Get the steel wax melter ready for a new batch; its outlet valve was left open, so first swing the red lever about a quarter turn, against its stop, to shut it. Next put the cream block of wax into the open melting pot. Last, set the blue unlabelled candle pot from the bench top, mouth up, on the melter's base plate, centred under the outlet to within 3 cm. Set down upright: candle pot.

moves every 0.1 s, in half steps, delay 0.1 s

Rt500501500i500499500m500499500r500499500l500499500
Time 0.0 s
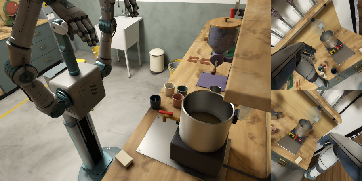C537 R449555403501600501586500449093t515490622i521603619m504605623r487605619l472601598e384579397 L483552461500600499413500550093t515510622i521397619m504395623r487394619l472398598e453578517

R498512495500498500500t500505500i500496501m500495500r500495500l500497502 L503508497
R495528489497494499500 L507520492501500497500
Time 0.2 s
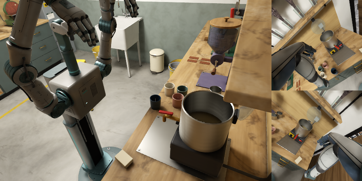C537 R449556402500600501587500450093t515492622i521602619m504603623r487603620l472600599e383580396 L483552461500600499413500550093t515510622i521397619m504395623r487394619l472398598e454579518

R493546479497488499500t500505500m500495500r500496500 L514534487501502497500e529514531
R490562472496484500500t500504500m500495500r500496500l500498501 L519544483500502496500
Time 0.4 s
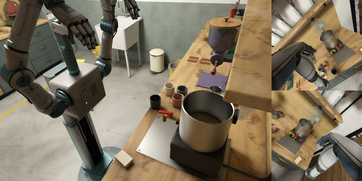C537 R448561401501600499589499454089t515495622i521600620m504600623r488600620l472599600e380583389 L484556460501600499414501550093t515510622i521397619m504395623r487394619l472398598e457580521

R485576467495482498500t500504500m500495500r500496500l500497502e474558409 L521554479502502495500
R484586464495478498500t500501500i500503499m500499500e477570405 L525562478501504493500
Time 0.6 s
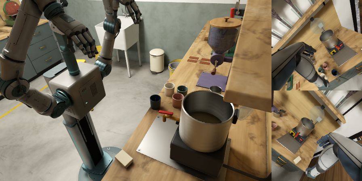C537 R447569397502600497591497460085t515498622i521600620m504597623r488597620l472597601e377589379 L487562458503600500414503551093t515510622i521397619m504395623r487394619l472398598e462582524

R485594461493476499500t500514500i500496501m500497500r500498500l500498501e476580412 L529570476501504493500
R485596463493476499500t500502500i500499501m500499500e475582424 L528574474501504493500
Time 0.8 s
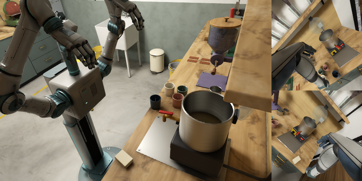C537 R445579393503600494595495468082t515501622i521600620m504596623r488596620l472595602e374597369 L490569455506600500415505552093t515510622i521397619m504395623r487394619l472398598e468586527

R485596463494478501500e473586435 L528576474501504493500
R486596465494478501500t500502500i500493502m500498500e469588446 L528574474501502493500
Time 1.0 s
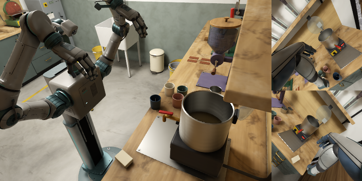C537 R444590388504600492597494477079t515503622i521599621m504595623r488596620l472595602e371607361 L493578452509600501416507554093t515510622i521397619m504395623r487394619l472398598e474591529

R489596466493476499500t501521499i499484503m500493500e465588456 L531574475501502493500
R490596467493476499500t500503500i500499500m500499500 L530574473501504493500
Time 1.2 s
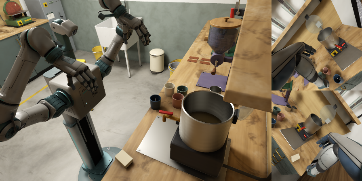C537 R442601385506599490599493486067t515509622i521591622m504592623r488596620l472595602e368617356 L496586449512599501416510554093t515510622i521397619m504395623r487394619l472398598e478594530

R492600468493476499500t500491500i500504499m500503500 L528576474501504493500
R496598471493474499500 L528576474501504493500e535538504
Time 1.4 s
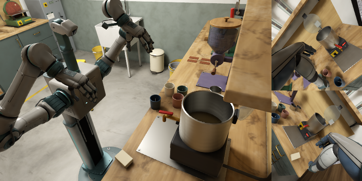C537 R441612381507599487600492495070t515508623i521593622m504593623r488595620l472595602e362626354 L500594446515599502418512555093t515510622i521397619m504395623r487394619l472398598e482598531

R501600473493474499500 L528576474501504493500e536540501
R507600477493474499500 L528576474501504493500e530538499
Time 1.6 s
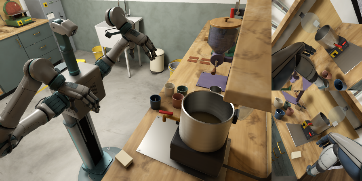C537 R441623378509598485600491505079t515501622i521595621m504595623r488595620l472595602e355635354 L503603443518598502419514557093t515510622i521397619m504395623r487394619l472398598e486603531

R513602479491474500500 L528576474501502493500e528536498
R517600484491472500500 L527574472501502493500e525534497
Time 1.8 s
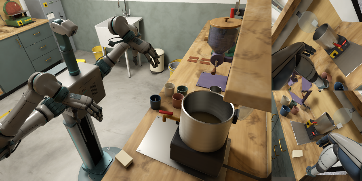C537 R443634376511598483599492515079t515501622i521595621m504595623r488595620l472595602e350641355 L506611440521598502420516557093t515510622i521397619m504395623r487394619l472398598e489607531

R524600489490470498500 L526574471501504493500e524534496
R532598492490470498500 L526576471501504493500e524536494
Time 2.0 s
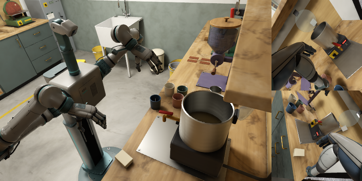C537 R445645374513597481596492526080t515501622i521595621m504595623r488595620l472595602e345645357 L509619437523597503421517559093t515510622i521397619m504395623r487394619l472398598e492610530

R541592499490470498500 L524572471500504491500e521532493
R550588508488468497500 L523570472500504491500e520530491
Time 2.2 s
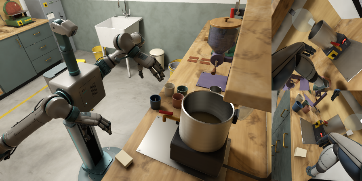C537 R450656374516596479593493537080t515500622i521595621m504595623r488595620l472595602e344647358 L512627434527596503422520560093t515510622i521397619m504395623r487394619l472398598e494614529

R550578515486468498500 L516564473501502493500e517524488
R547568516486470498500 L512558473501502493500e515522485
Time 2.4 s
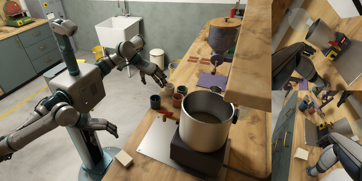C537 R456664375520595476587495549080t515500622i521595621m504595623r488595620l472595602e346646357 L514634431529596503423522561093t515510622i521397619m504395623r487394619l472398598e496617528

R539556513488474497500 L508550474
R530548513490476498500 L504546474500502496500
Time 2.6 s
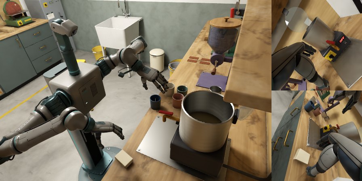C537 R460671376523594473582496557080t515500622i521595621m504595623r488595620l472595602e349646355 L515640428531595503424523561093t515510622i521397619m504395623r487394619l472398598e497619526

R521540508492480497500 L498538477499504494500
R512534503493482499500 L496530477
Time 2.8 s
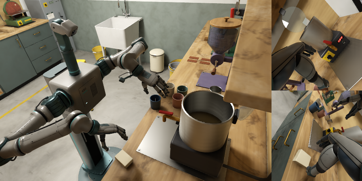C537 R463676377526593472577498564080t515500622i521595621m504595623r488595620l472595602e351645355 L515644425533594503426524562093t515510622i521397619m504395623r487394619l472398598e498620524

R506526499493486499500 L495524480500502496500
R504520498495490498500 L494518483
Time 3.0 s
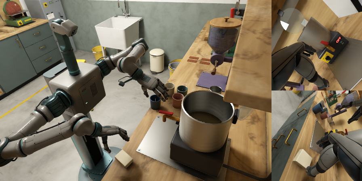C537 R464679377527592471573499568080t515500622i521595621m504595623r488595620l472595602e352646354 L515647423535594503426525563093t515510622i521397619m504395623r487394619l472398598e499620522

R501514497497494499500 L495512489501500497500
hold
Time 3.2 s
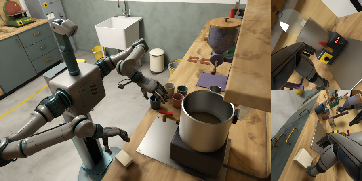C537 R464680377529591471571500570080t515500622i521595621m504595623r488595620l472595602e352646354 L514649422536593503427526563093t515510622i521397619m504395623r487394619l472398598e499620521

hold
L500502500
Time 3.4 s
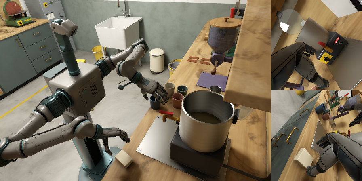C537 R464680377529591471571500570080t515500622i521595621m504595623r488595620l472595602e352646354 L514649422536593504427526563093t515510622i521397619m504395623r487394619l472398598e499620521

L498514490
L495526480e507512481
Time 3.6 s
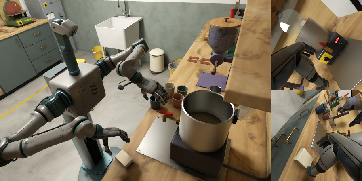C537 R464680377529591471571500570080t515500622i521595621m504595623r488595620l472595602e352646354 L514650421536593503427526563093t515510622i521397619m504395623r487394619l472398598e499620520

L491524471e507508471
L486516465498498501500e503498463
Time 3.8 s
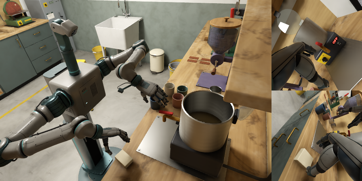C537 R464680377529591471571500570080t515500622i521595621m504595623r488595620l472595602e352646354 L513653418536593503427526563093t515510622i521397619m504395623r487394619l472398598e500621517

L483508466498494501500
L483502472500488500500
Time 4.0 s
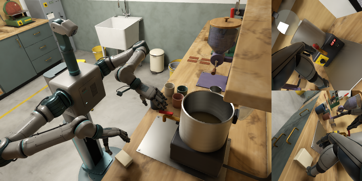C537 R464680377529591471571500570080t515500622i521595621m504595623r488595620l472595602e352646354 L512654414536593504425526561093t515510622i520398619m504395623r487394619l472398598e500620512

L482500471500486500500
L484500464500484500500
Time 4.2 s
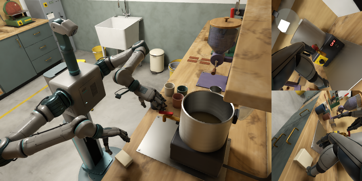C537 R464680377529591471571500570080t515500622i521595621m504595623r488595620l472595602e352646354 L510654412535593506421526556093t515510622i518398619m504395623r487394619l472398598e498617507

L487498462502484499500i503498499
L492498462502486499500e484488446
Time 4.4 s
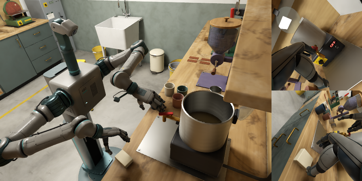C537 R464680377529591471571500570080t515500622i521595621m504595623r488595620l472595602e352646354 L509654408535593508418526551093t515510622i518399620m504395623r487394619l472398598e496614501

L494500463500486500500i504496499
L497500464500486500500i505495499
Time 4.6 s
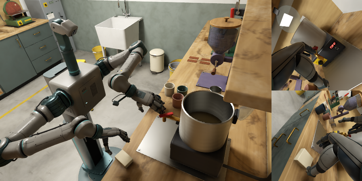C537 R464680377529591471571500570080t515500622i521595621m504595623r488595620l472595602e352646354 L508654405534593510415526546093t515510622i518399620m504395623r487394619l472398598e495613495

L503500468500488500500
L507500471500490500500i506494498
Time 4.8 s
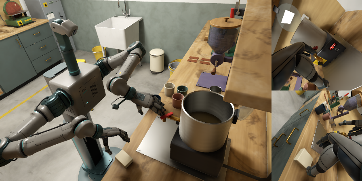C537 R464680377529591471571500570080t515500622i521595621m504595623r488595620l472595602e352646354 L508653401533594512412526541093t515510622i519400620m504395623r487394619l472398598e493612491

L510500474500492500500i506493498
L514500476500494500500i506492497
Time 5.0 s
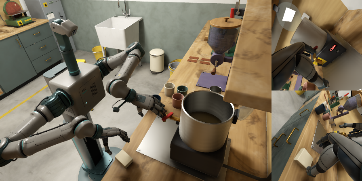C537 R464680377529591471571500570080t515500622i521595621m504595623r488595620l472595602e352646354 L509654399533594514411526537093t515510622i521400620m504395623r487394619l472398598e491612487

L515500480500496500500
L513500485500496500500i504491497
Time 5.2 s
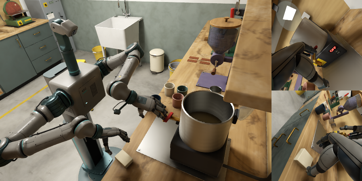C537 R464680377529591471571500570080t515500622i521595621m504595623r488595620l472595602e352646354 L510654397532594514410526536093t515510622i523400620m504396623r487394619l472398598e490612485

L508500490i503491496e500508491
L505498496i502491496e503506497
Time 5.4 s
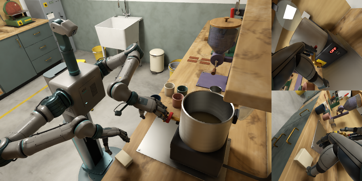C537 R463680377529591471571500570080t515500622i521595621m504595623r488595620l472595602e352646354 L511654396532594515410526534093t515510622i523399620m504397623r487394619l472398598e490613484

L497496503i501490496e502498504
L486492508i501489496m500497500e499490507
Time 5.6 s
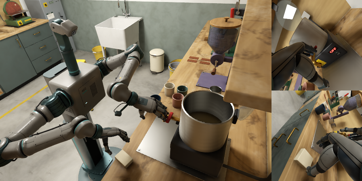C537 R464680377529591471571500570080t515500622i521595621m504595623r488595620l472595602e352646354 L510654396532594515410525534093t515510622i524398619m504396623r487394619l472398598e490612484

L481490511m500499500e495486509
L480490513i499494497e495488509
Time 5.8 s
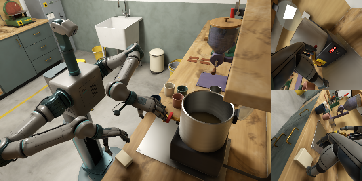C537 R464680377529591471571500570080t515500622i521595621m504595623r488595620l472595602e352646354 L508653397532594515410526535093t515510622i525390616m504394623r487394619l472398598e490611485

L487494510i497503501
Li497507503
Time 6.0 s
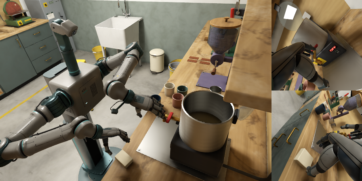C537 R464680377529591471571500570080t515500622i521595621m504595623r488595620l472595602e352646354 L506652399532593514410526535093t515510622i523389616m504395623r487394619l472398598e489610486

hold
hold
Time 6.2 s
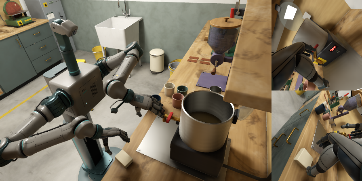C537 R464680377529591471571500570080t515500622i521595621m504595623r488595620l472595602e352646354 L507652399532594514410526535093t515510622i522395618m504395623r487394619l472398598e489610486

R501514497t500503500i500497501m500496500r500497500l501497501 L488490503i500502501
R504530494 L478478510502500499500
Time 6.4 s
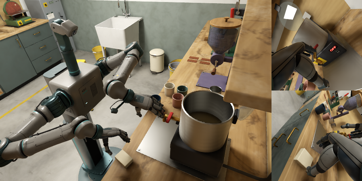C537 R464682377529591471571500570078t515501622i521594622m504594623r488595620l472594602e352646354 L506651399532594515410526535093t515510622i521396619m504395623r487394619l472398598e489609486

R505538491i500497501m500497500 L473470512
R505540491500498500500 L471466513
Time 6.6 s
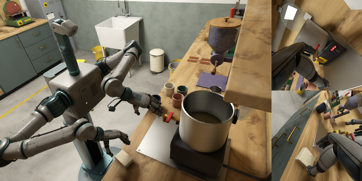C537 R464686376529591471571500570074t515503622i521592622m504592623r488593620l472592603e352647354 L503648400533593515410526535093t515510622i521397619m504395623r487394619l472398598e487607487

R504540494l500499501 L474470511e487480506
R505534496 L482478508e492488501
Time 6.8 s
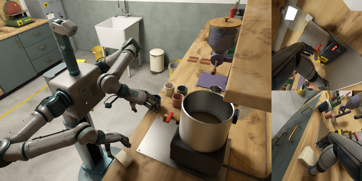C537 R465690375529591471571500571073t515503622i521591622m504592623r488593620l472592603e352647354 L500644401533593515410526535093t515510622i521397619m504395623r487394619l472398598e486604488

R505530496l499500500 L489486505e494492501
R503524497l500501500
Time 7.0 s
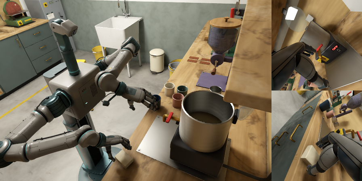C537 R465693375529591471571500571073t515504622i521591622m504592623r488593620l472591603e352647354 L499643402533593515410526535093t515510622i521397619m504395623r487394619l472398598e485603488

R502522499 L500500500
R502516499
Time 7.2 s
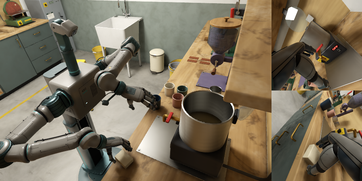C537 R465696375528591471571500571073t515504622i521591622m504592623r488593620l472592603e352648354 L498642402533593515410526535093t515510622i521397619m504395623r487394619l472398598e485603488

R502508499 L500500500500498500500
L500500500
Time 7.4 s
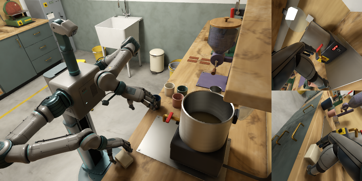C537 R466697374529591471571500571073t515504622i521591622m504592623r488593620l472592603e353648354 L498643402532593515410526534093t515510622i521397619m504395623r487394619l472398598e485603488

L500500500
hold
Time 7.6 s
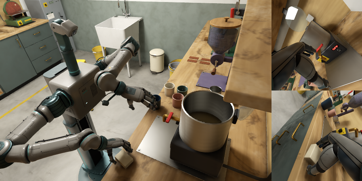C537 R466697374529591471571500571073t515504622i521591622m504592623r488593620l472592603e353648354 L498642402533593515410526534093t515510622i521397619m504395623r487394619l472398598e485603488

Rt500504500i500495501m500495500r500496500l500496502
hold
Rt500504500i500495501m500495500r500496500l500496501
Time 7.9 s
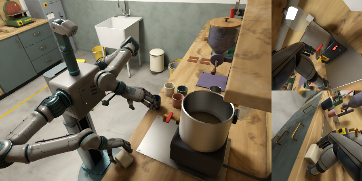C537 R466697374529591471571500571067t515506622i521588623m504588623r488590620l472589604e353648354 L498643402532593515410526534093t515510622i521397619m504395623r487394619l472398598e485603488

Rt500503500i500496500m500495500r500496500l500496501
Rm500495500r500496500
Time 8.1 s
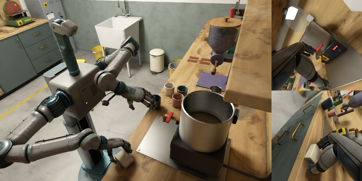C537 R466697374529591471571500571062t515508622i521585623m504585623r488588620l472587605e353648354 L498643402533593515410526534093t515510622i521397619m504395623r487394619l472398598e485603488

Rt500502500m500495500r500496500l500501500
Rt500503500i500497500m500495500r500496500l500501500
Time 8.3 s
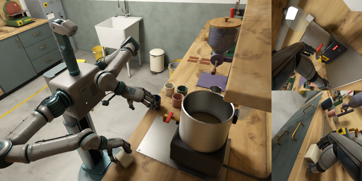C537 R466697374529591471571500571058t515509622i521584623m504582623r488585620l472586605e353648354 L498643402532593515410526534093t515510622i521397619m504395623r487394619l472398598e485603488

Rt500503500i500496500m500495500r500496500l500499500
Rt500504500i500496500m500498500r500495500l500497501
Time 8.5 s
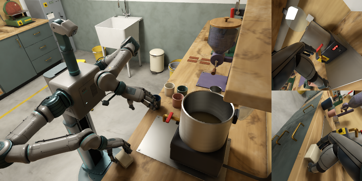C537 R466697374529591471571500571054t515511622i521581623m504580623r488583620l472586605e353648354 L498643402532593515410526534093t515510622i521397619m504395623r487394619l472398598e485603488

Rt500502500i500496500m500501500r500495500
Rt500499500i500496500r500495500
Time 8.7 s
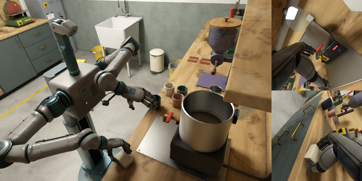C537 R466697374529591471571500571053t515512623i521580623m504580623r488579620l472584606e353648354 L498643402532593515410526534093t515510622i521397619m504395623r487394619l472398598e485603488

Rt500505499i500499500m500497499r500495500l500492502
Rt501516497i500494500m500494499
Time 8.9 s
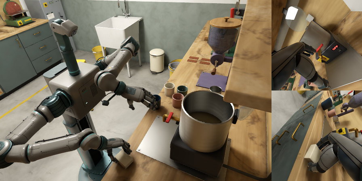C537 R466697374529591471571500571053t515511622i521579623m504580623r488576620l472582606e353648354 L498643402533593515410526534093t515510622i521397619m504395623r487394619l472398598e485603488

Rt501525495i500490499m500492499
Rt501525495i500487499m500492499r500496499
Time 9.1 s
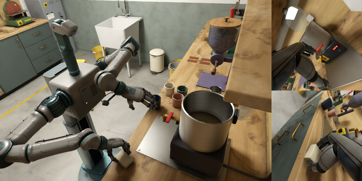C537 R466697374529591471571500571050t516514622i521579623m504579623r488576620l472577607e353648354 L498643402533593515410526534093t515510622i521397619m504395623r487394619l472398598e485603488

Rt501525494i500486498m500490498r500495499l501498500
hold
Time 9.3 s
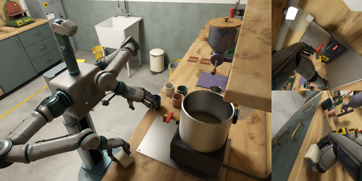C537 R466697374529591471571500571050t516514622i521579623m504579623r488573619l472576607e353648354 L498643402533593515410526534093t515510622i521397619m504395623r487394619l472398598e485603488

Rr500498500
Ri499485499m500489498
hold
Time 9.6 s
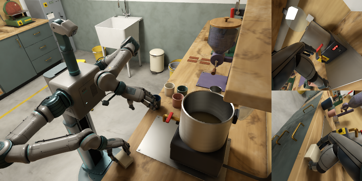C537 R466697374529591471571500571050t516515622i521579623m504579623r487572619l473575607e353648354 L498643402533593515410526534093t515510622i521397619m504395623r487394619l472398598e485603488

R500490500e500490500 L500490500e502492499
R500474500e500474500 L500474500e502474499
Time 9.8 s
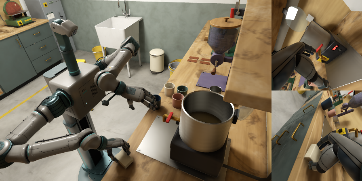C537 R466696374529591471571500571050t516515622i521579623m504579623r487572619l473575607e353647354 L498642402533593516410526534093t515510622i521397619m504395623r487394619l472398598e485602488

R500458500e500460500 L500458500e500460500
R500450500e500456500 L499450503e498454501
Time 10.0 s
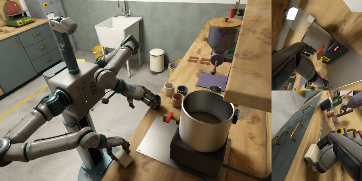C537 R466692374528591471571500571050t516515622i520579623m504579623r487572619l473575607e353643354 L499637402532593516410526534093t515510622i521397619m504395623r487394619l472398598e485598488

R500446500e500456500 L498448501e496454502
R500454500e498458501 L500454500e498456501
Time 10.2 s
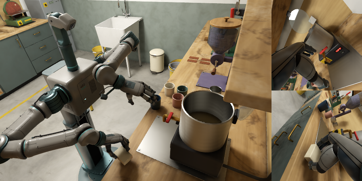C537 R466686374529591471571500571050t516515622i520579623m504579623r487572619l473575607e353638354 L498631402533593515410526534093t515510622i521397619m504395623r487394619l472398598e484593488

R500464500e500460500 L500466500e502462499
R500480500e500466500 L502480499e504472498
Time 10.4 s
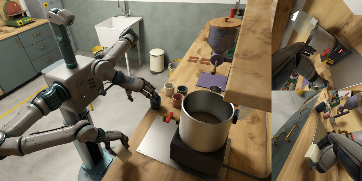C537 R466681374529591471571500571050t516515622i520579623m504579623r487572619l473575607e353633354 L498627402532593515410526534093t515510622i521397619m504395623r487394619l472398598e485588488

hold
Rt500524494 L500500500
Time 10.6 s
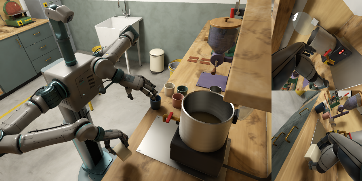C537 R466681374529591471571500571050t516515622i520579623m504579623r487572619l473575607e353631354 L499626402533593515410526534093t515510622i521397619m504395623r487394619l472398598e485587488

hold
hold
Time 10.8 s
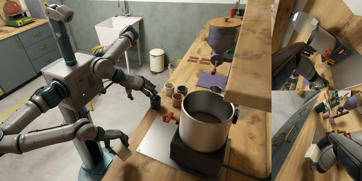C537 R466681374529591471571500571050t516515622i520579623m504579623r487572619l473575607e353631354 L499626402532593516410526534093t515510622i521397619m504395623r487394619l472398598e485587488

hold
R510484502501502497500 L509498511497506503500
R521468504501506497500 L523498522495512509500
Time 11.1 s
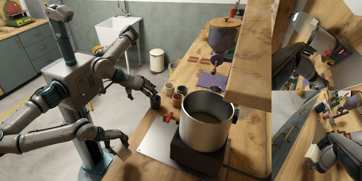C537 R466681374529591471571500571050t516515622i520579623m504579623r487572619l473575607e353631354 L499626402532593515410526535093t515510622i521397619m504395623r487394619l472398598e486587490

R533456505504508498500 L535498535492516512500
R542448505504510498500 L544498544489518516500e550546576
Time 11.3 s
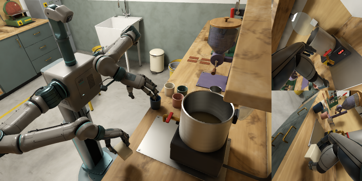C537 R469676375529591471573499569050t516515622i520579623m504579623r487572619l473575607e356630352 L501626405529595511411523539093t515510622i521397619m504395623r487394619l472398598e491590496

R549436507504512498500e549482487 L548500553487522519500e551562593
R555426506505514496500 L551502560483526521500e543572606
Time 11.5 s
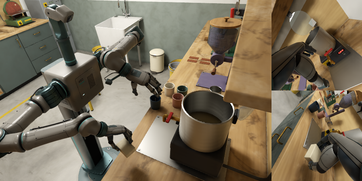C537 R474670375528592472575497566050t516515622i520579623m504579623r487572619l473575607e362627351 L506626410524597505413519545093t515510622i521397619m504395623r487394619l472398598e496597506

R556426508506514495500 L553506564483526521500e529574610
R558422507506514495500 L552508567482526519500e513570608
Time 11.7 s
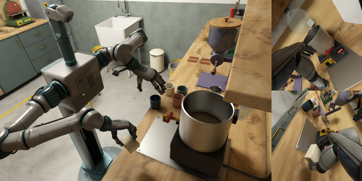C537 R480662376528592472579494561050t516515622i520579623m504579623r487572619l473575607e368624350 L512626416516599497416516552093t515510622i521397619m504395623r487394619l472398598e500605518

R558422507505514496500t499524494 L549510570480526518500e498568608
R558420507505514496500 L548512573479526516500e487570607
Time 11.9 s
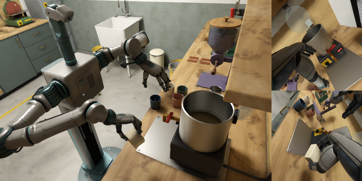C537 R486654376528592473582492557050t515515622i520579623m504579623r487572619l473575607e374621349 L517627424509599488421514559093t515510622i522397619m504395623r487394619l472398598e500613530

R558422507505514496500 L547516575476524515500e473566602
R560424506506516495500 L545522576475524513500
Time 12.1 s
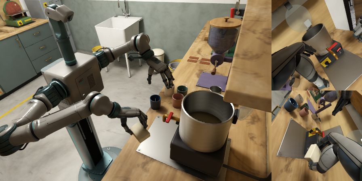C537 R493645377528592473585489552050t514515622i520579623m504579623r487573619l473575607e381617350 L522629431502598480426515566093t515510622i522397619m504395623r487394619l472398598e498620541

R562422507506516495500 L543526577473524512500
R562424507505514496500 L541530576472522510500
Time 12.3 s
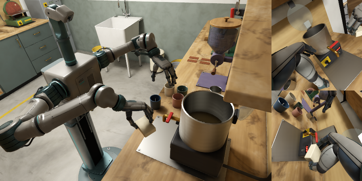C537 R500637378528593474588487546050t514515622i520579623m504579623r487573619l473575607e388612351 L527632440495595470432518571093t515510622i522397619m504395623r487394619l472398598e492625552

R562428507505514496500 L537536578468518508500
R565428508506516495500e562464527 L533542577466516507500
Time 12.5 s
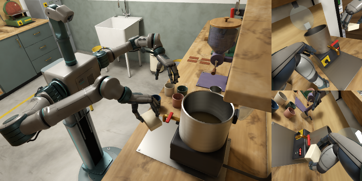C537 R507628378528593475590485542050t514515622i520579623m504579623r487573619l473575607e395607354 L531635448489591461437524573093t515510622i522397619m504395623r487394619l472398598e485629561

R568432509506516495500e565468532 L528548573465512505500
R572436509506516495500e568468540 L525552570464508503500
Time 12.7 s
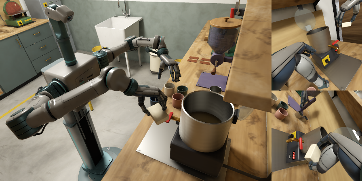C537 R514620379527593476592482535050t514515622i520579623m504579623r487573619l473575607e402603358 L534639456485585450440532573093t515510622i522397619m504395623r487394619l472398598e478630567

R577444509506516495500 L518556564463502501500
R582452511508516494500 L511560559464494499500
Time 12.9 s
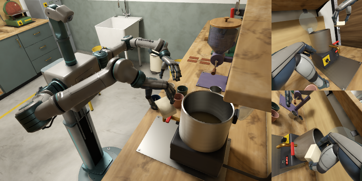C537 R522614380527593477594480529050t514515622i520579623m504579623r487573619l473575607e410600363 L537645463483577439441542569093t515510622i522397619m504395623r487394619l472398598e472630572

R586464512509516496500 L502560549466484498500
R587476509509516496500 L496558539471478498500
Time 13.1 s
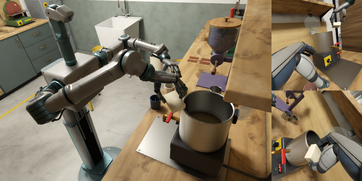C537 R531609382527594479595478523050t514515622i520579623m504579623r487573619l473575607e419597369 L538651469486569429439551561093t515510622i522397619m504395623r487394619l472398598e466630575

R579494506509516496500t502524494m501489497 L490550526478472501500
R571508503509516496500 L488544516484468503500
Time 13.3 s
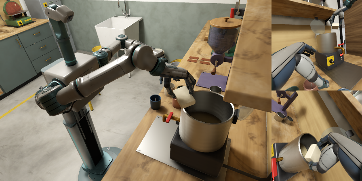C537 R540607383526595481596477516050t514515622i520579623m504579623r487573619l473575607e426597377 L538657473493561421434557549093t515510622i521397619m504395623r487394619l472398598e460631578

R559520500509514496500 L486534504492466506500
R551530497508514499500 L487524495500468511500
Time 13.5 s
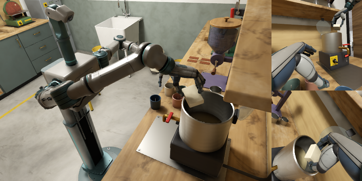C537 R548608383526595483596475510050t515515622i521579623m504579623r487572619l473575607e432598382 L537662474503557418427557537093t515510622i521397619m504395623r487394619l472398598e456634580

R547546492511516500500 L488518488507470515500
R544562491513516501500 L492514482512470517500
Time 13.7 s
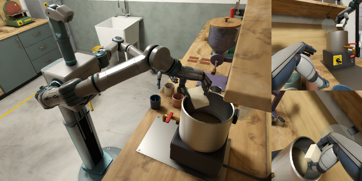C537 R553612383525596485597475503050t515515622i521579623m504579623r487572619l473575607e437601387 L535664473510558419420553528093t515510622i522397619m504395623r487394619l472398598e454636580

R536570488512516503500 L496510477516474521500e516484497
R526568489512516503500e526538515 L497510479519478522500e527472492
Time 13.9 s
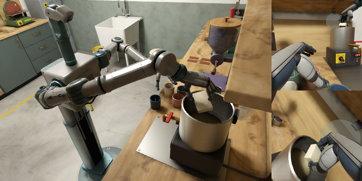C537 R557619382523597489597476496050t515515622i521579623m504579623r487572619l473575607e441604391 L535665471515562423414546521093t515510622i522397619m504395623r487394619l472398598e455634580

R516566491511514506500e520534511 L488512488520486524500e525470491
R506562493512514508500 L480512496520494526500
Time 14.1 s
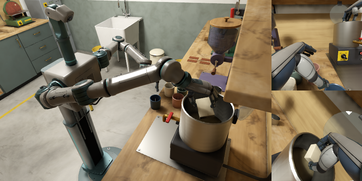C537 R560627381521597493597478489050t515515622i521579623m504579623r487572619l473575607e443609392 L535667469514569429409537518093t515510622i522397619m504395623r487394619l472398598e458631579

R498552496511512510500 L470510507519502529500
R493544499509510511500 L462508517516508530500
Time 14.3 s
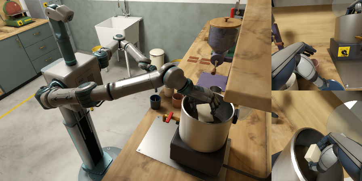C537 R560634381517598496597482483050t515515622i521579623m504579623r487572619l473575607e444611392 L532669469507575435405526519093t515510622i522397619m504395623r487394619l472398598e458629579

R490534502507508510500 L458506523511514526500
R487528501507506510500 L461506520505518522500
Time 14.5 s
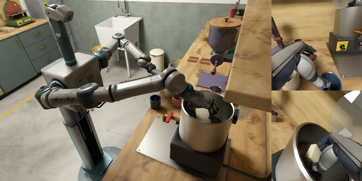C537 R559638381513599499597487479050t515515622i521579623m504579623r487572619l473575607e444612392 L527670472496579439404514523093t515510622i522397619m504395623r487394619l472398598e456627579

R488522503507504510500 L473504512501518517500
R490520502506502508500 L487504506499518513500
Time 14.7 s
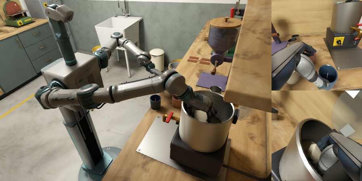C537 R557641381509600502597491477050t515515622i521579623m504579623r487572619l473575607e444612392 L522670474486579440405506530093t515510622i522397619m504395623r487394619l472398598e454626580

R493516503505502506500 L497504503498514510500
R494510501502502505500 L500504500497510508500
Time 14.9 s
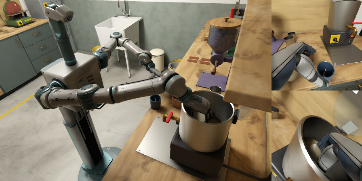C537 R556644381507600504597494476050t515515622i521579623m504579623r487572619l473575607e444613392 L521671474479578441407502536093t515510622i522397619m504395623r487394619l472398598e455626580

R496504502
R498500501
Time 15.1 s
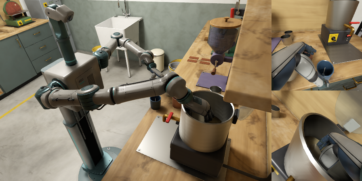C537 R556645381505600505597496475050t515515622i521579623m504579623r487572619l473575607e444613392 L521671474475577441408500539093t515510622i522397619m504395623r487394619l472398598e456627580

hold
hold
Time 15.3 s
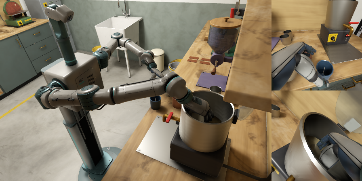C537 R556645381505600504597496475050t515515622i521579623m504579623r487572619l473575607e444613392 L521671474475577441408500539093t515510622i522397619m504395623r487394619l472398598e456627580

Rt501519496i500489499m500491498 L498516495t500499500m500501500r500501500l500501501
Rt500506499i500496500m500497499 L496532486500502500500t500493501i500503501m500502500
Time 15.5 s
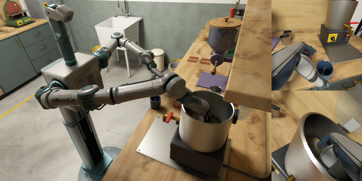C537 R556645381505600504597496475050t515515622i521579623m504579623r487572619l473575607e444613392 L521671474475577441408500539093t515510622i522397619m504395623r487394619l472398598e456627579

Rt500499500i500501500m500501500r500501500l500501500 L494542483t500499500i499500500m500501500r500501500
Rt500497500i500503500m500503500r500504500l500503500 L494544481i499500500m500501500
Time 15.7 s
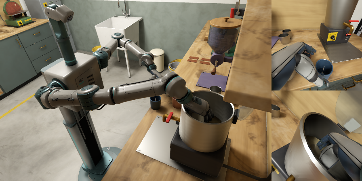C537 R556645381505600504597496475051t515514622i521580623m504580623r487572619l473575607e444613392 L520675472475577441408500540093t515506622i521398620m504396623r488395619l472399599e458628579

Rt500495500i500505500m500505500r500506500l500506499 L492542482i500499500
Rt500489499i500512499m500511500r500517500l501514496 L493536484
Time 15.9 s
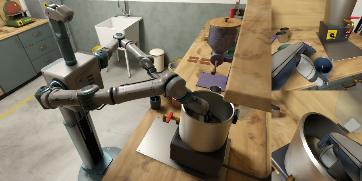C537 R556645381505600504597496475055t515512622i521582623m504582623r487575619l473577607e444613392 L520680470474577441408500540093t515508622i521398619m504396623r488396619l472400599e460628578

Rt500492500i500508500m500509500l500511497 L493530485
Rt500496500m500505500l500509497 L494524487
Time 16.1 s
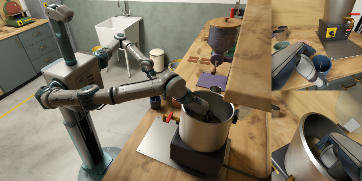C537 R556644381505600504597496475069t515505622i521589623m504588623r487585620l473586605e444613392 L519684469474577441408500540093t515508622i521398619m504396623r488396619l472400599e462629577

Rt500501500l499504499 L495518489
L496516491
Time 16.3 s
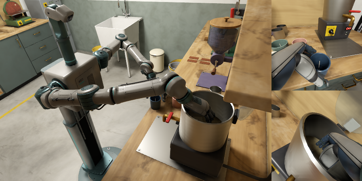C537 R556644381505600504597496475072t515503622i521591622m504591623r487590619l473590604e444613392 L518687467474577441408500540093t515508622i521398619m504396623r488396619l472400599e464629577

hold
hold
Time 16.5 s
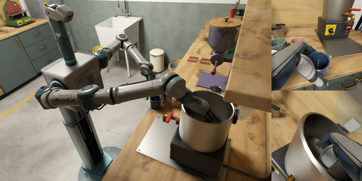C537 R556644381505600504597496475071t515505622i521591622m504591623r487591619l472591603e444613392 L518688466474577441408500540093t515508622i521398619m504396623r488396619l472400599e464630576

hold
hold
R505488498500502496500 L500500500t500495500i500504501m500505500r500505500l500503502
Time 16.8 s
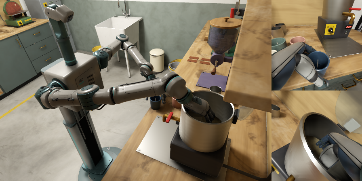C537 R556644381505600504597496475071t515505622i521591622m504591623r487591619l472591603e444613392 L518688466475577441408500540093t515508622i521398619m504396623r488396619l472400599e464630576

R511472495498504490500
R516454493497504484500 Lm500505500r500504500l500503502
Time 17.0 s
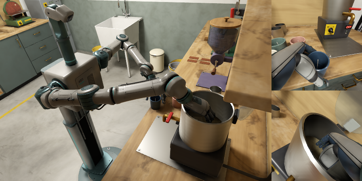C537 R557643381507600504596494474071t515505622i521591622m504591623r487591619l472591603e444612392 L518688466475577441408500540091t515506622i521400620m504399623r488399620l472401600e464630576

R517440490495504480500 Lt500496500i500500501m500505500r500504500l500504502
R509426487496504482500 Lt500496500m500505500r500504500
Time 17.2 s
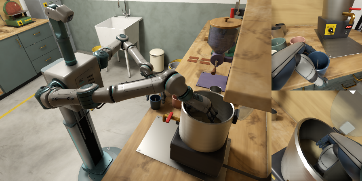C537 R559637380514599503596487473071t515505622i521591622m504591623r487591619l472591603e444610393 L518688466475577441408500540087t515503622i521401620m504402623r488401620l472403601e464630576

R498420486498504486500 Lt500495500m500505500r500504500l500504502
R485420481498502490500 Lt500496500i500503501m500505500r500504500l500504502
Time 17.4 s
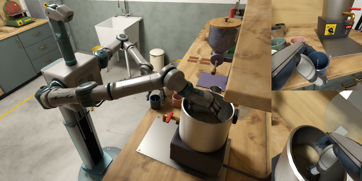C537 R560629379520598501594481472071t515505622i521591622m504591623r487591619l472591603e443607393 L518688466475577441408500540083t515501622i521401620m504405623r488404620l472406602e464630576

R472424477e483476486 Lt500496500i500504501m500505500r500504500l500504502
R463438475500500500500 Lt500496500i500504501m500505500r500504500l500504502
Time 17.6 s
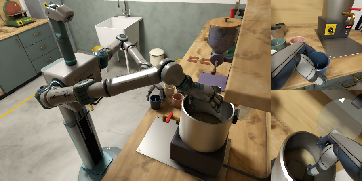C537 R558620376523597500593478472071t515505622i521591622m504591623r487591619l472591603e441604391 L518688466475577441408500540078t515498622i521402621m504408623r488407620l472408603e464630576

R455452472502500504500 Li500499500m500505500r500504500l500504501
R438464469501500508500 Lt500497500m500505500r500504500l500504501
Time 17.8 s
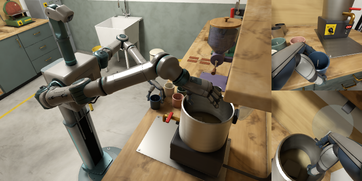C537 R553613374523597500593478472071t515505622i521591622m504591623r487591619l472591603e437601387 L518688466474577441408500540073t515496622i521404621m504411623r488409620l472411604e464630576

R423472465502498510500 Lt500497500m500505500r500504500
R409480458503496512500 Lt499500500i500501500m500500499r500501500l500499500
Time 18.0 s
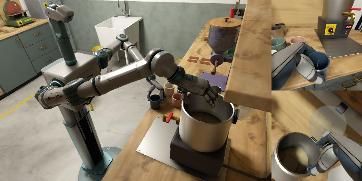C537 R546610370520598500594481472071t515505622i521591622m504591623r487591619l472591603e430598380 L518688466474577441408500540072t515494622i521402621m504413623r488412620l472414605e464630576

R404486457503496512500 L497498499t500491500i500506502m500502500
R404490457503498512500e429498440 L500486500t501481498i500510502m500505499
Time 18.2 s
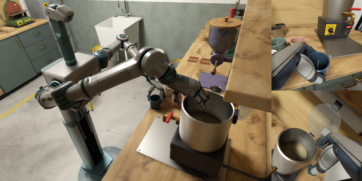C537 R535608366516599502595485473071t515505622i521591622m504591623r487591619l472591603e422597372 L518688466475577441408500540071t515494622i521403621m504413623r488413620l472413605e464630576

R409494460503498512500e436504450 L500472500t502477497i500511502m500508499l500499500
R418498464503496512500e443504462 L500466500m500509499
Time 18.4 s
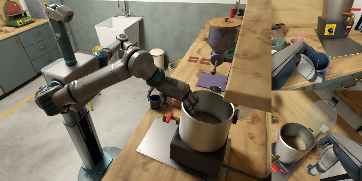C537 R525607361513599503596489473071t515505622i521591622m504591623r487591619l472591603e414597366 L518686466475577441408500540065t515490622i521407622m504413623r488412620l472412605e463629577

R430498470502496510500e455500472 L500466500t501477496i499513502m500514499r500505500l500504501
R444498477501498508500e467500480 L501478502
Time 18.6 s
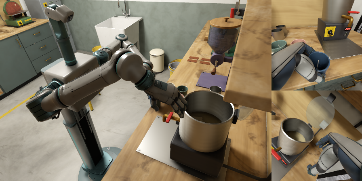C537 R516606358509600504596492475071t515505622i521591622m504591623r487591619l472591603e408597363 L518682466475577441408500540064t515490622i521408622m504413623r488412620l472412605e463629577

R460498483501500508500 Lt501476496m501512499
R478498490 Lt502473495i500508501
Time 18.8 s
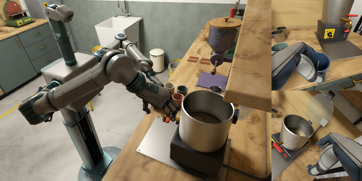C537 R510606356507600504597495475071t515505622i521591622m504591623r487591619l472591603e405598362 L518681466475577441408500540064t515492622i521411623m503416623r488416620l472416606e462629577

hold
R500502500
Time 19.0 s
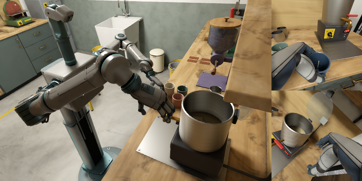C537 R509606355505600505597496475071t515505622i521591622m504591623r487591619l472591603e405597361 L518681466475577441408500540064t515492622i521411623m504416623r488417620l472416606e462629577

hold
L499498498500498500500
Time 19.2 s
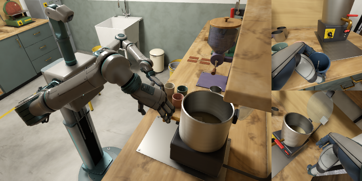C537 R509606355505600505597496475071t515505622i521591622m504591623r487591619l472591603e405597361 L518681466475577441408500540064t515492622i521410623m504415623r488417620l472416606e462629577

L502498486500492500500
L506500473500488500500
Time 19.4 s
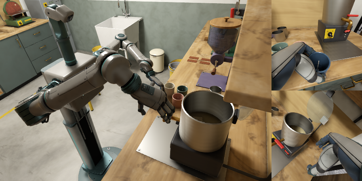C537 R508606355505600505597496475071t515505622i521591622m504591623r487591619l472591603e405597361 L518681465476577441407500537064t515491622i521410623m504415623r488417620l472416606e463629577

L509500461500482500500
L511500451500474500500
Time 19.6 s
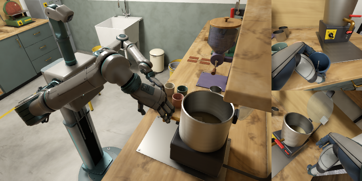C537 R509606355505600505597497475071t515505622i521591622m504591623r487591619l472591603e405597361 L519681461480577439405500531064t515491622i521410623m504415623r488417620l472416606e467630575

R499500498 L511500442500470500500
L509498437500466500500
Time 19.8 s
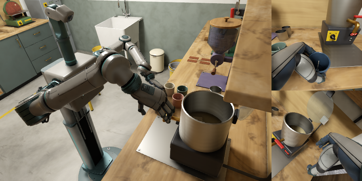C537 R509606355505600505597497475071t515505622i521591622m504591623r487591619l472591603e405597361 L521681455486577437402500521064t515491622i521410623m504415623r488417620l472416606e473632571

L507498433500464500500
L505496434500462500500e575532427
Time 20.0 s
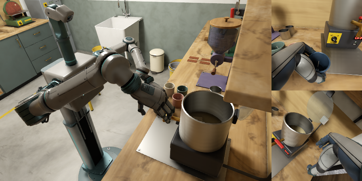C537 R508606355505600505597497475071t515505622i521591622m504591623r487591619l472591603e405597361 L522681448495577436400499507064t515491622i521410623m504415623r488417620l472416606e481635565

L503496437502464499500e571532420
L501498443502466499500
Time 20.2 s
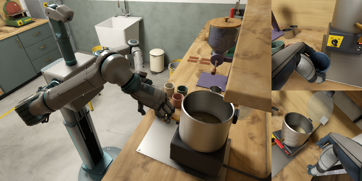C537 R509606355505600505597497475071t515505622i521591622m504591623r487591619l472591603e405597361 L523681441504577436400499494064t515491622i521410623m504415623r488417620l472416606e489638556

L499496444500466500500
L496500447500468500500
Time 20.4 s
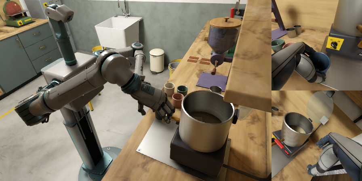C537 R509606355505600505597497475071t515505622i521591622m504591623r487591619l472591603e405597361 L523680435512577437402499481064t515491622i521410623m504415623r488417620l472416606e495640547

L497500449502470499500
L498500451502470499500
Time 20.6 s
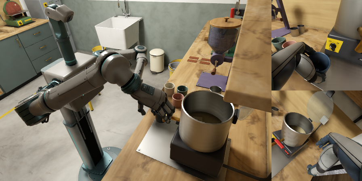C537 R509606355505600505597497475071t515505622i521591622m504591623r487591619l472591603e405597361 L523680429519577439405500470064t515491622i521410623m504415623r488417620l472416606e500641537

L497498453500472500500
L496500456500474500500
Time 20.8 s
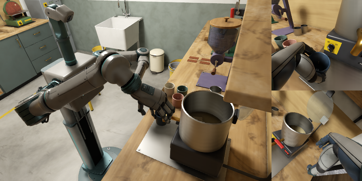C537 R509606355505600505597497475071t515505622i521591622m504591623r487591619l472591603e405597361 L523680424526576441409500460064t515491622i521410623m504415623r488417620l472416606e503640527

L497500460502476499500t501474495
L498500461500478500500
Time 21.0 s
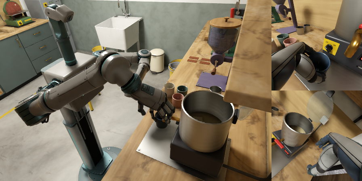C537 R509606355505600505597497475071t515505622i521591622m504591623r487591619l472591603e405597361 L523680419531577444413500451064t515491622i521410623m504415623r488417620l472416606e504639517

L497502464500478500500
L498504466500480500500e498500433
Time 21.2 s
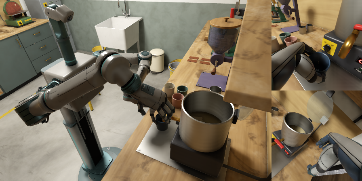C537 R509606355505600505597497475071t515505622i521591622m504591623r487591619l472591603e405597361 L523680415536577447417500444064t515491622i521410623m504415623r488417620l472416606e505638509

L498502466500482500500
L498506470500484500500
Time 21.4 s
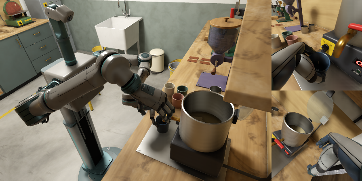C537 R509606355505600505597497475071t515505622i521591622m504591623r487591619l472591603e405597361 L523681412539577449421500438064t515491622i521410623m504415623r488417620l472416606e504638503

L500506471500484500500
L499506474500484500500
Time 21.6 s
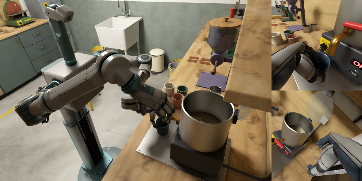C537 R509606355505600505597497475071t515505622i521591622m504591623r487591619l472591603e405597361 L523682409543577452425500433064t515491622i521410623m504415623r488417620l472416606e504637497

L498504477500486500500
L499502478500488500500
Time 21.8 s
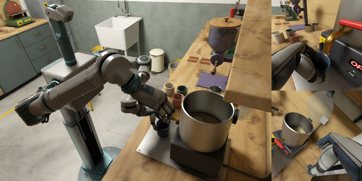C537 R509606355505600505597497475071t515505622i521591622m504591623r487591619l472591603e405597361 L523682406545577454429500429064t515491622i521410623m504415623r488417620l472416606e502637492

L500502480500490500500
L498506486500492500500
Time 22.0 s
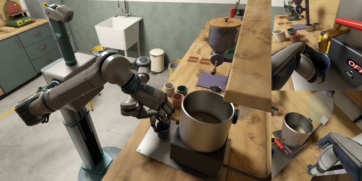C537 R509606355505600505597497475071t515505622i521591622m504591623r487591619l472591603e405597361 L523683404547577456432500426064t515491622i521410623m504415623r488417620l472416606e501637488

L499512492
L499516498500498500500
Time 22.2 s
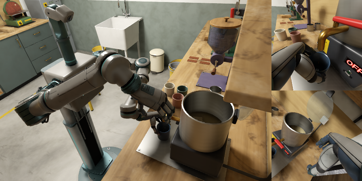C537 R508606355505600505597496475071t515505622i521591622m504591623r487591619l472591603e405597361 L523684403548577457434500425064t515491622i521410623m504415623r488417620l472416606e501637487

L500514500
L500512500
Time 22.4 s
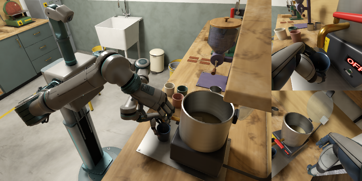C537 R509606355505600505597496475071t515505622i521591622m504591623r487591619l472591603e405597361 L523686403548577458434500425064t515491622i521410623m504415623r488417620l472416606e500638486

hold
hold
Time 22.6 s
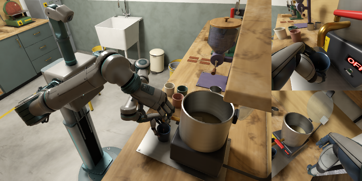C537 R508606355505600505597496475071t515505622i521591622m504591623r487591619l472591603e405597361 L523686403548576457434500425064t516491622i521410623m504415623r488417620l472416606e500638486

hold
Lt499480497i500506501m500508499
Lt500493500i500502501m500503500
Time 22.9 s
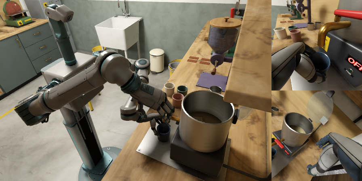C537 R508606355505600505597496475071t515505622i521591622m504591623r487591619l472591603e405597361 L523686403548576457434499425064t516491622i521410623m504415623r488417620l472416606e500638486

Lt500501500i500499500m500499500r500499500l500499500
Lt500503500i500497500m500497500r500496500l500497499
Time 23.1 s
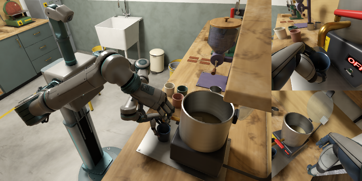C537 R508606355505600505597496475071t515505622i521591622m504591623r487591619l472591603e405597361 L523686403548577457434499425066t516493623i521408622m504415623r488417620l472416606e500639486

Lt499504500i500496499m500495500r500494500l500495498
Lt499516499i500488497m500484500r500485500l500488495
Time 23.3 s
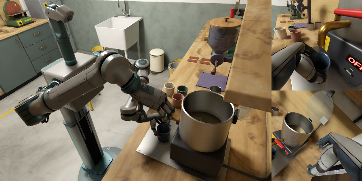C537 R508606355505600505597496475071t515505622i521591622m504591623r487591619l472591603e405597361 L523686403548577457434500425071t516495623i521406622m504412623r488413620l472413605e500639486

Lt499514499i500487496l500489496
Lt500508499i500493498m500491499l500492497
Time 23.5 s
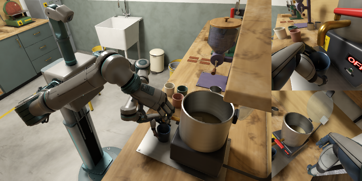C537 R508606355505600505597496475071t515505622i521591622m504591623r487591619l472591603e405597361 L523687403548577457434500425092t515506622i521397619m504401624r488403620l472405601e500639486

L499500503t500501500i500502501r500495500
L487498510l500498499
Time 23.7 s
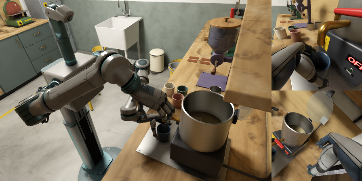C537 R508606355505600505597496475071t515505622i521591622m504591623r487591619l472591603e405597361 L522687403548577457434500425093t515507622i521396619m504398623r488400620l472402600e500639486

L475492522
L465484533500502500500t500499500
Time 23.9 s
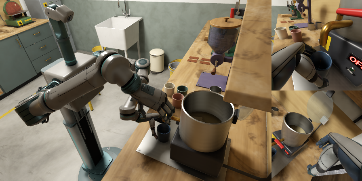C537 R509606355505600505597497475071t515505622i521591622m504591623r487591619l472591603e405597361 L520686405548577457434500425093t515507622i521399620m504398623r488398620l472401600e501637487

L456478544500506500500
L453470552500514500500e515472548
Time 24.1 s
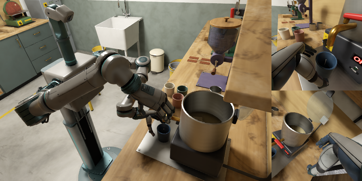C537 R508606355505600505597496475071t515505622i521591622m504591623r487591619l472591603e405597361 L515683410547577456432500427093t515506622i521399620m504398623r488398620l472401600e502634491

L454458558501522502500e516476565
L462452557501524502500
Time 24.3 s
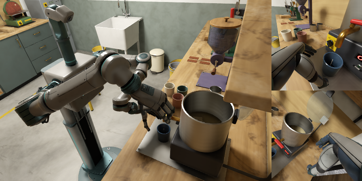C537 R508606355505600505597496475071t515505622i521591622m504591623r487591619l472591603e405598361 L510679416543577452426499432093t515506622i521399620m504398623r488398620l472401600e504631498

L472452550500522500500
L483460536502518499500
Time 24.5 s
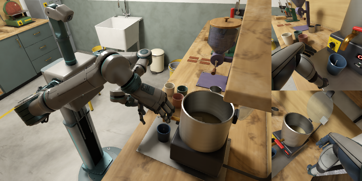C537 R508606355505600505597496475071t515505622i521591622m504591623r487591619l472591603e405597361 L506674421539577449421499439093t515506622i521399620m504398623r488398620l472401600e505629506

L493466523502514499500
L499480512500508500500
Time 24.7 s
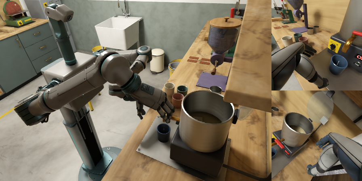C537 R508606355505600505597496475071t515505622i521591622m504591623r487591619l472591603e405597361 L505670424536577447417500444093t515506622i521399620m504398623r488398620l472401600e505627510

hold
hold
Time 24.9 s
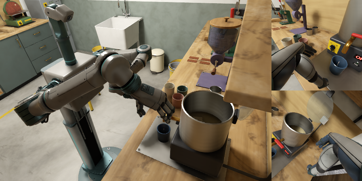C537 R508606355505600505597496475071t515505622i521591622m504591623r487591619l472591603e405597361 L505669425535577446417500445093t515506622i521399620m504398623r488398620l472401600e505627512

hold
hold
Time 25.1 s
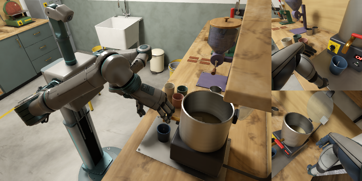C537 R508606355505600505597496475071t515505622i521591622m504591623r487591619l472591603e405597361 L505669425535577446417500445093t515506622i521399620m504398623r488398620l472401600e505627512

hold
hold
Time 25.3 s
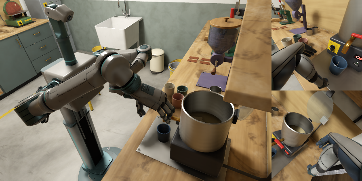C537 R508606355505600505597496475071t515505622i521591622m504591623r487591619l472591603e405597361 L505669425536577446417500444093t515506622i521399620m504398623r488398620l472401600e505627512

hold
hold
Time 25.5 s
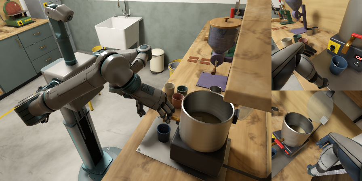C537 R508606355505600505597496475071t515505622i521591622m504591623r487591619l472591603e405597361 L505669425536577446417500444093t515506622i521399620m504398623r488398620l472401600e505627512

hold
hold
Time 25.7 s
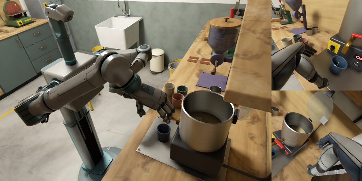C537 R508606355505600505597496475071t515505622i521591622m504591623r487591619l472591603e405597361 L505669425536577446417500444093t515506622i521399620m504398623r488398620l472401600e505627512

done
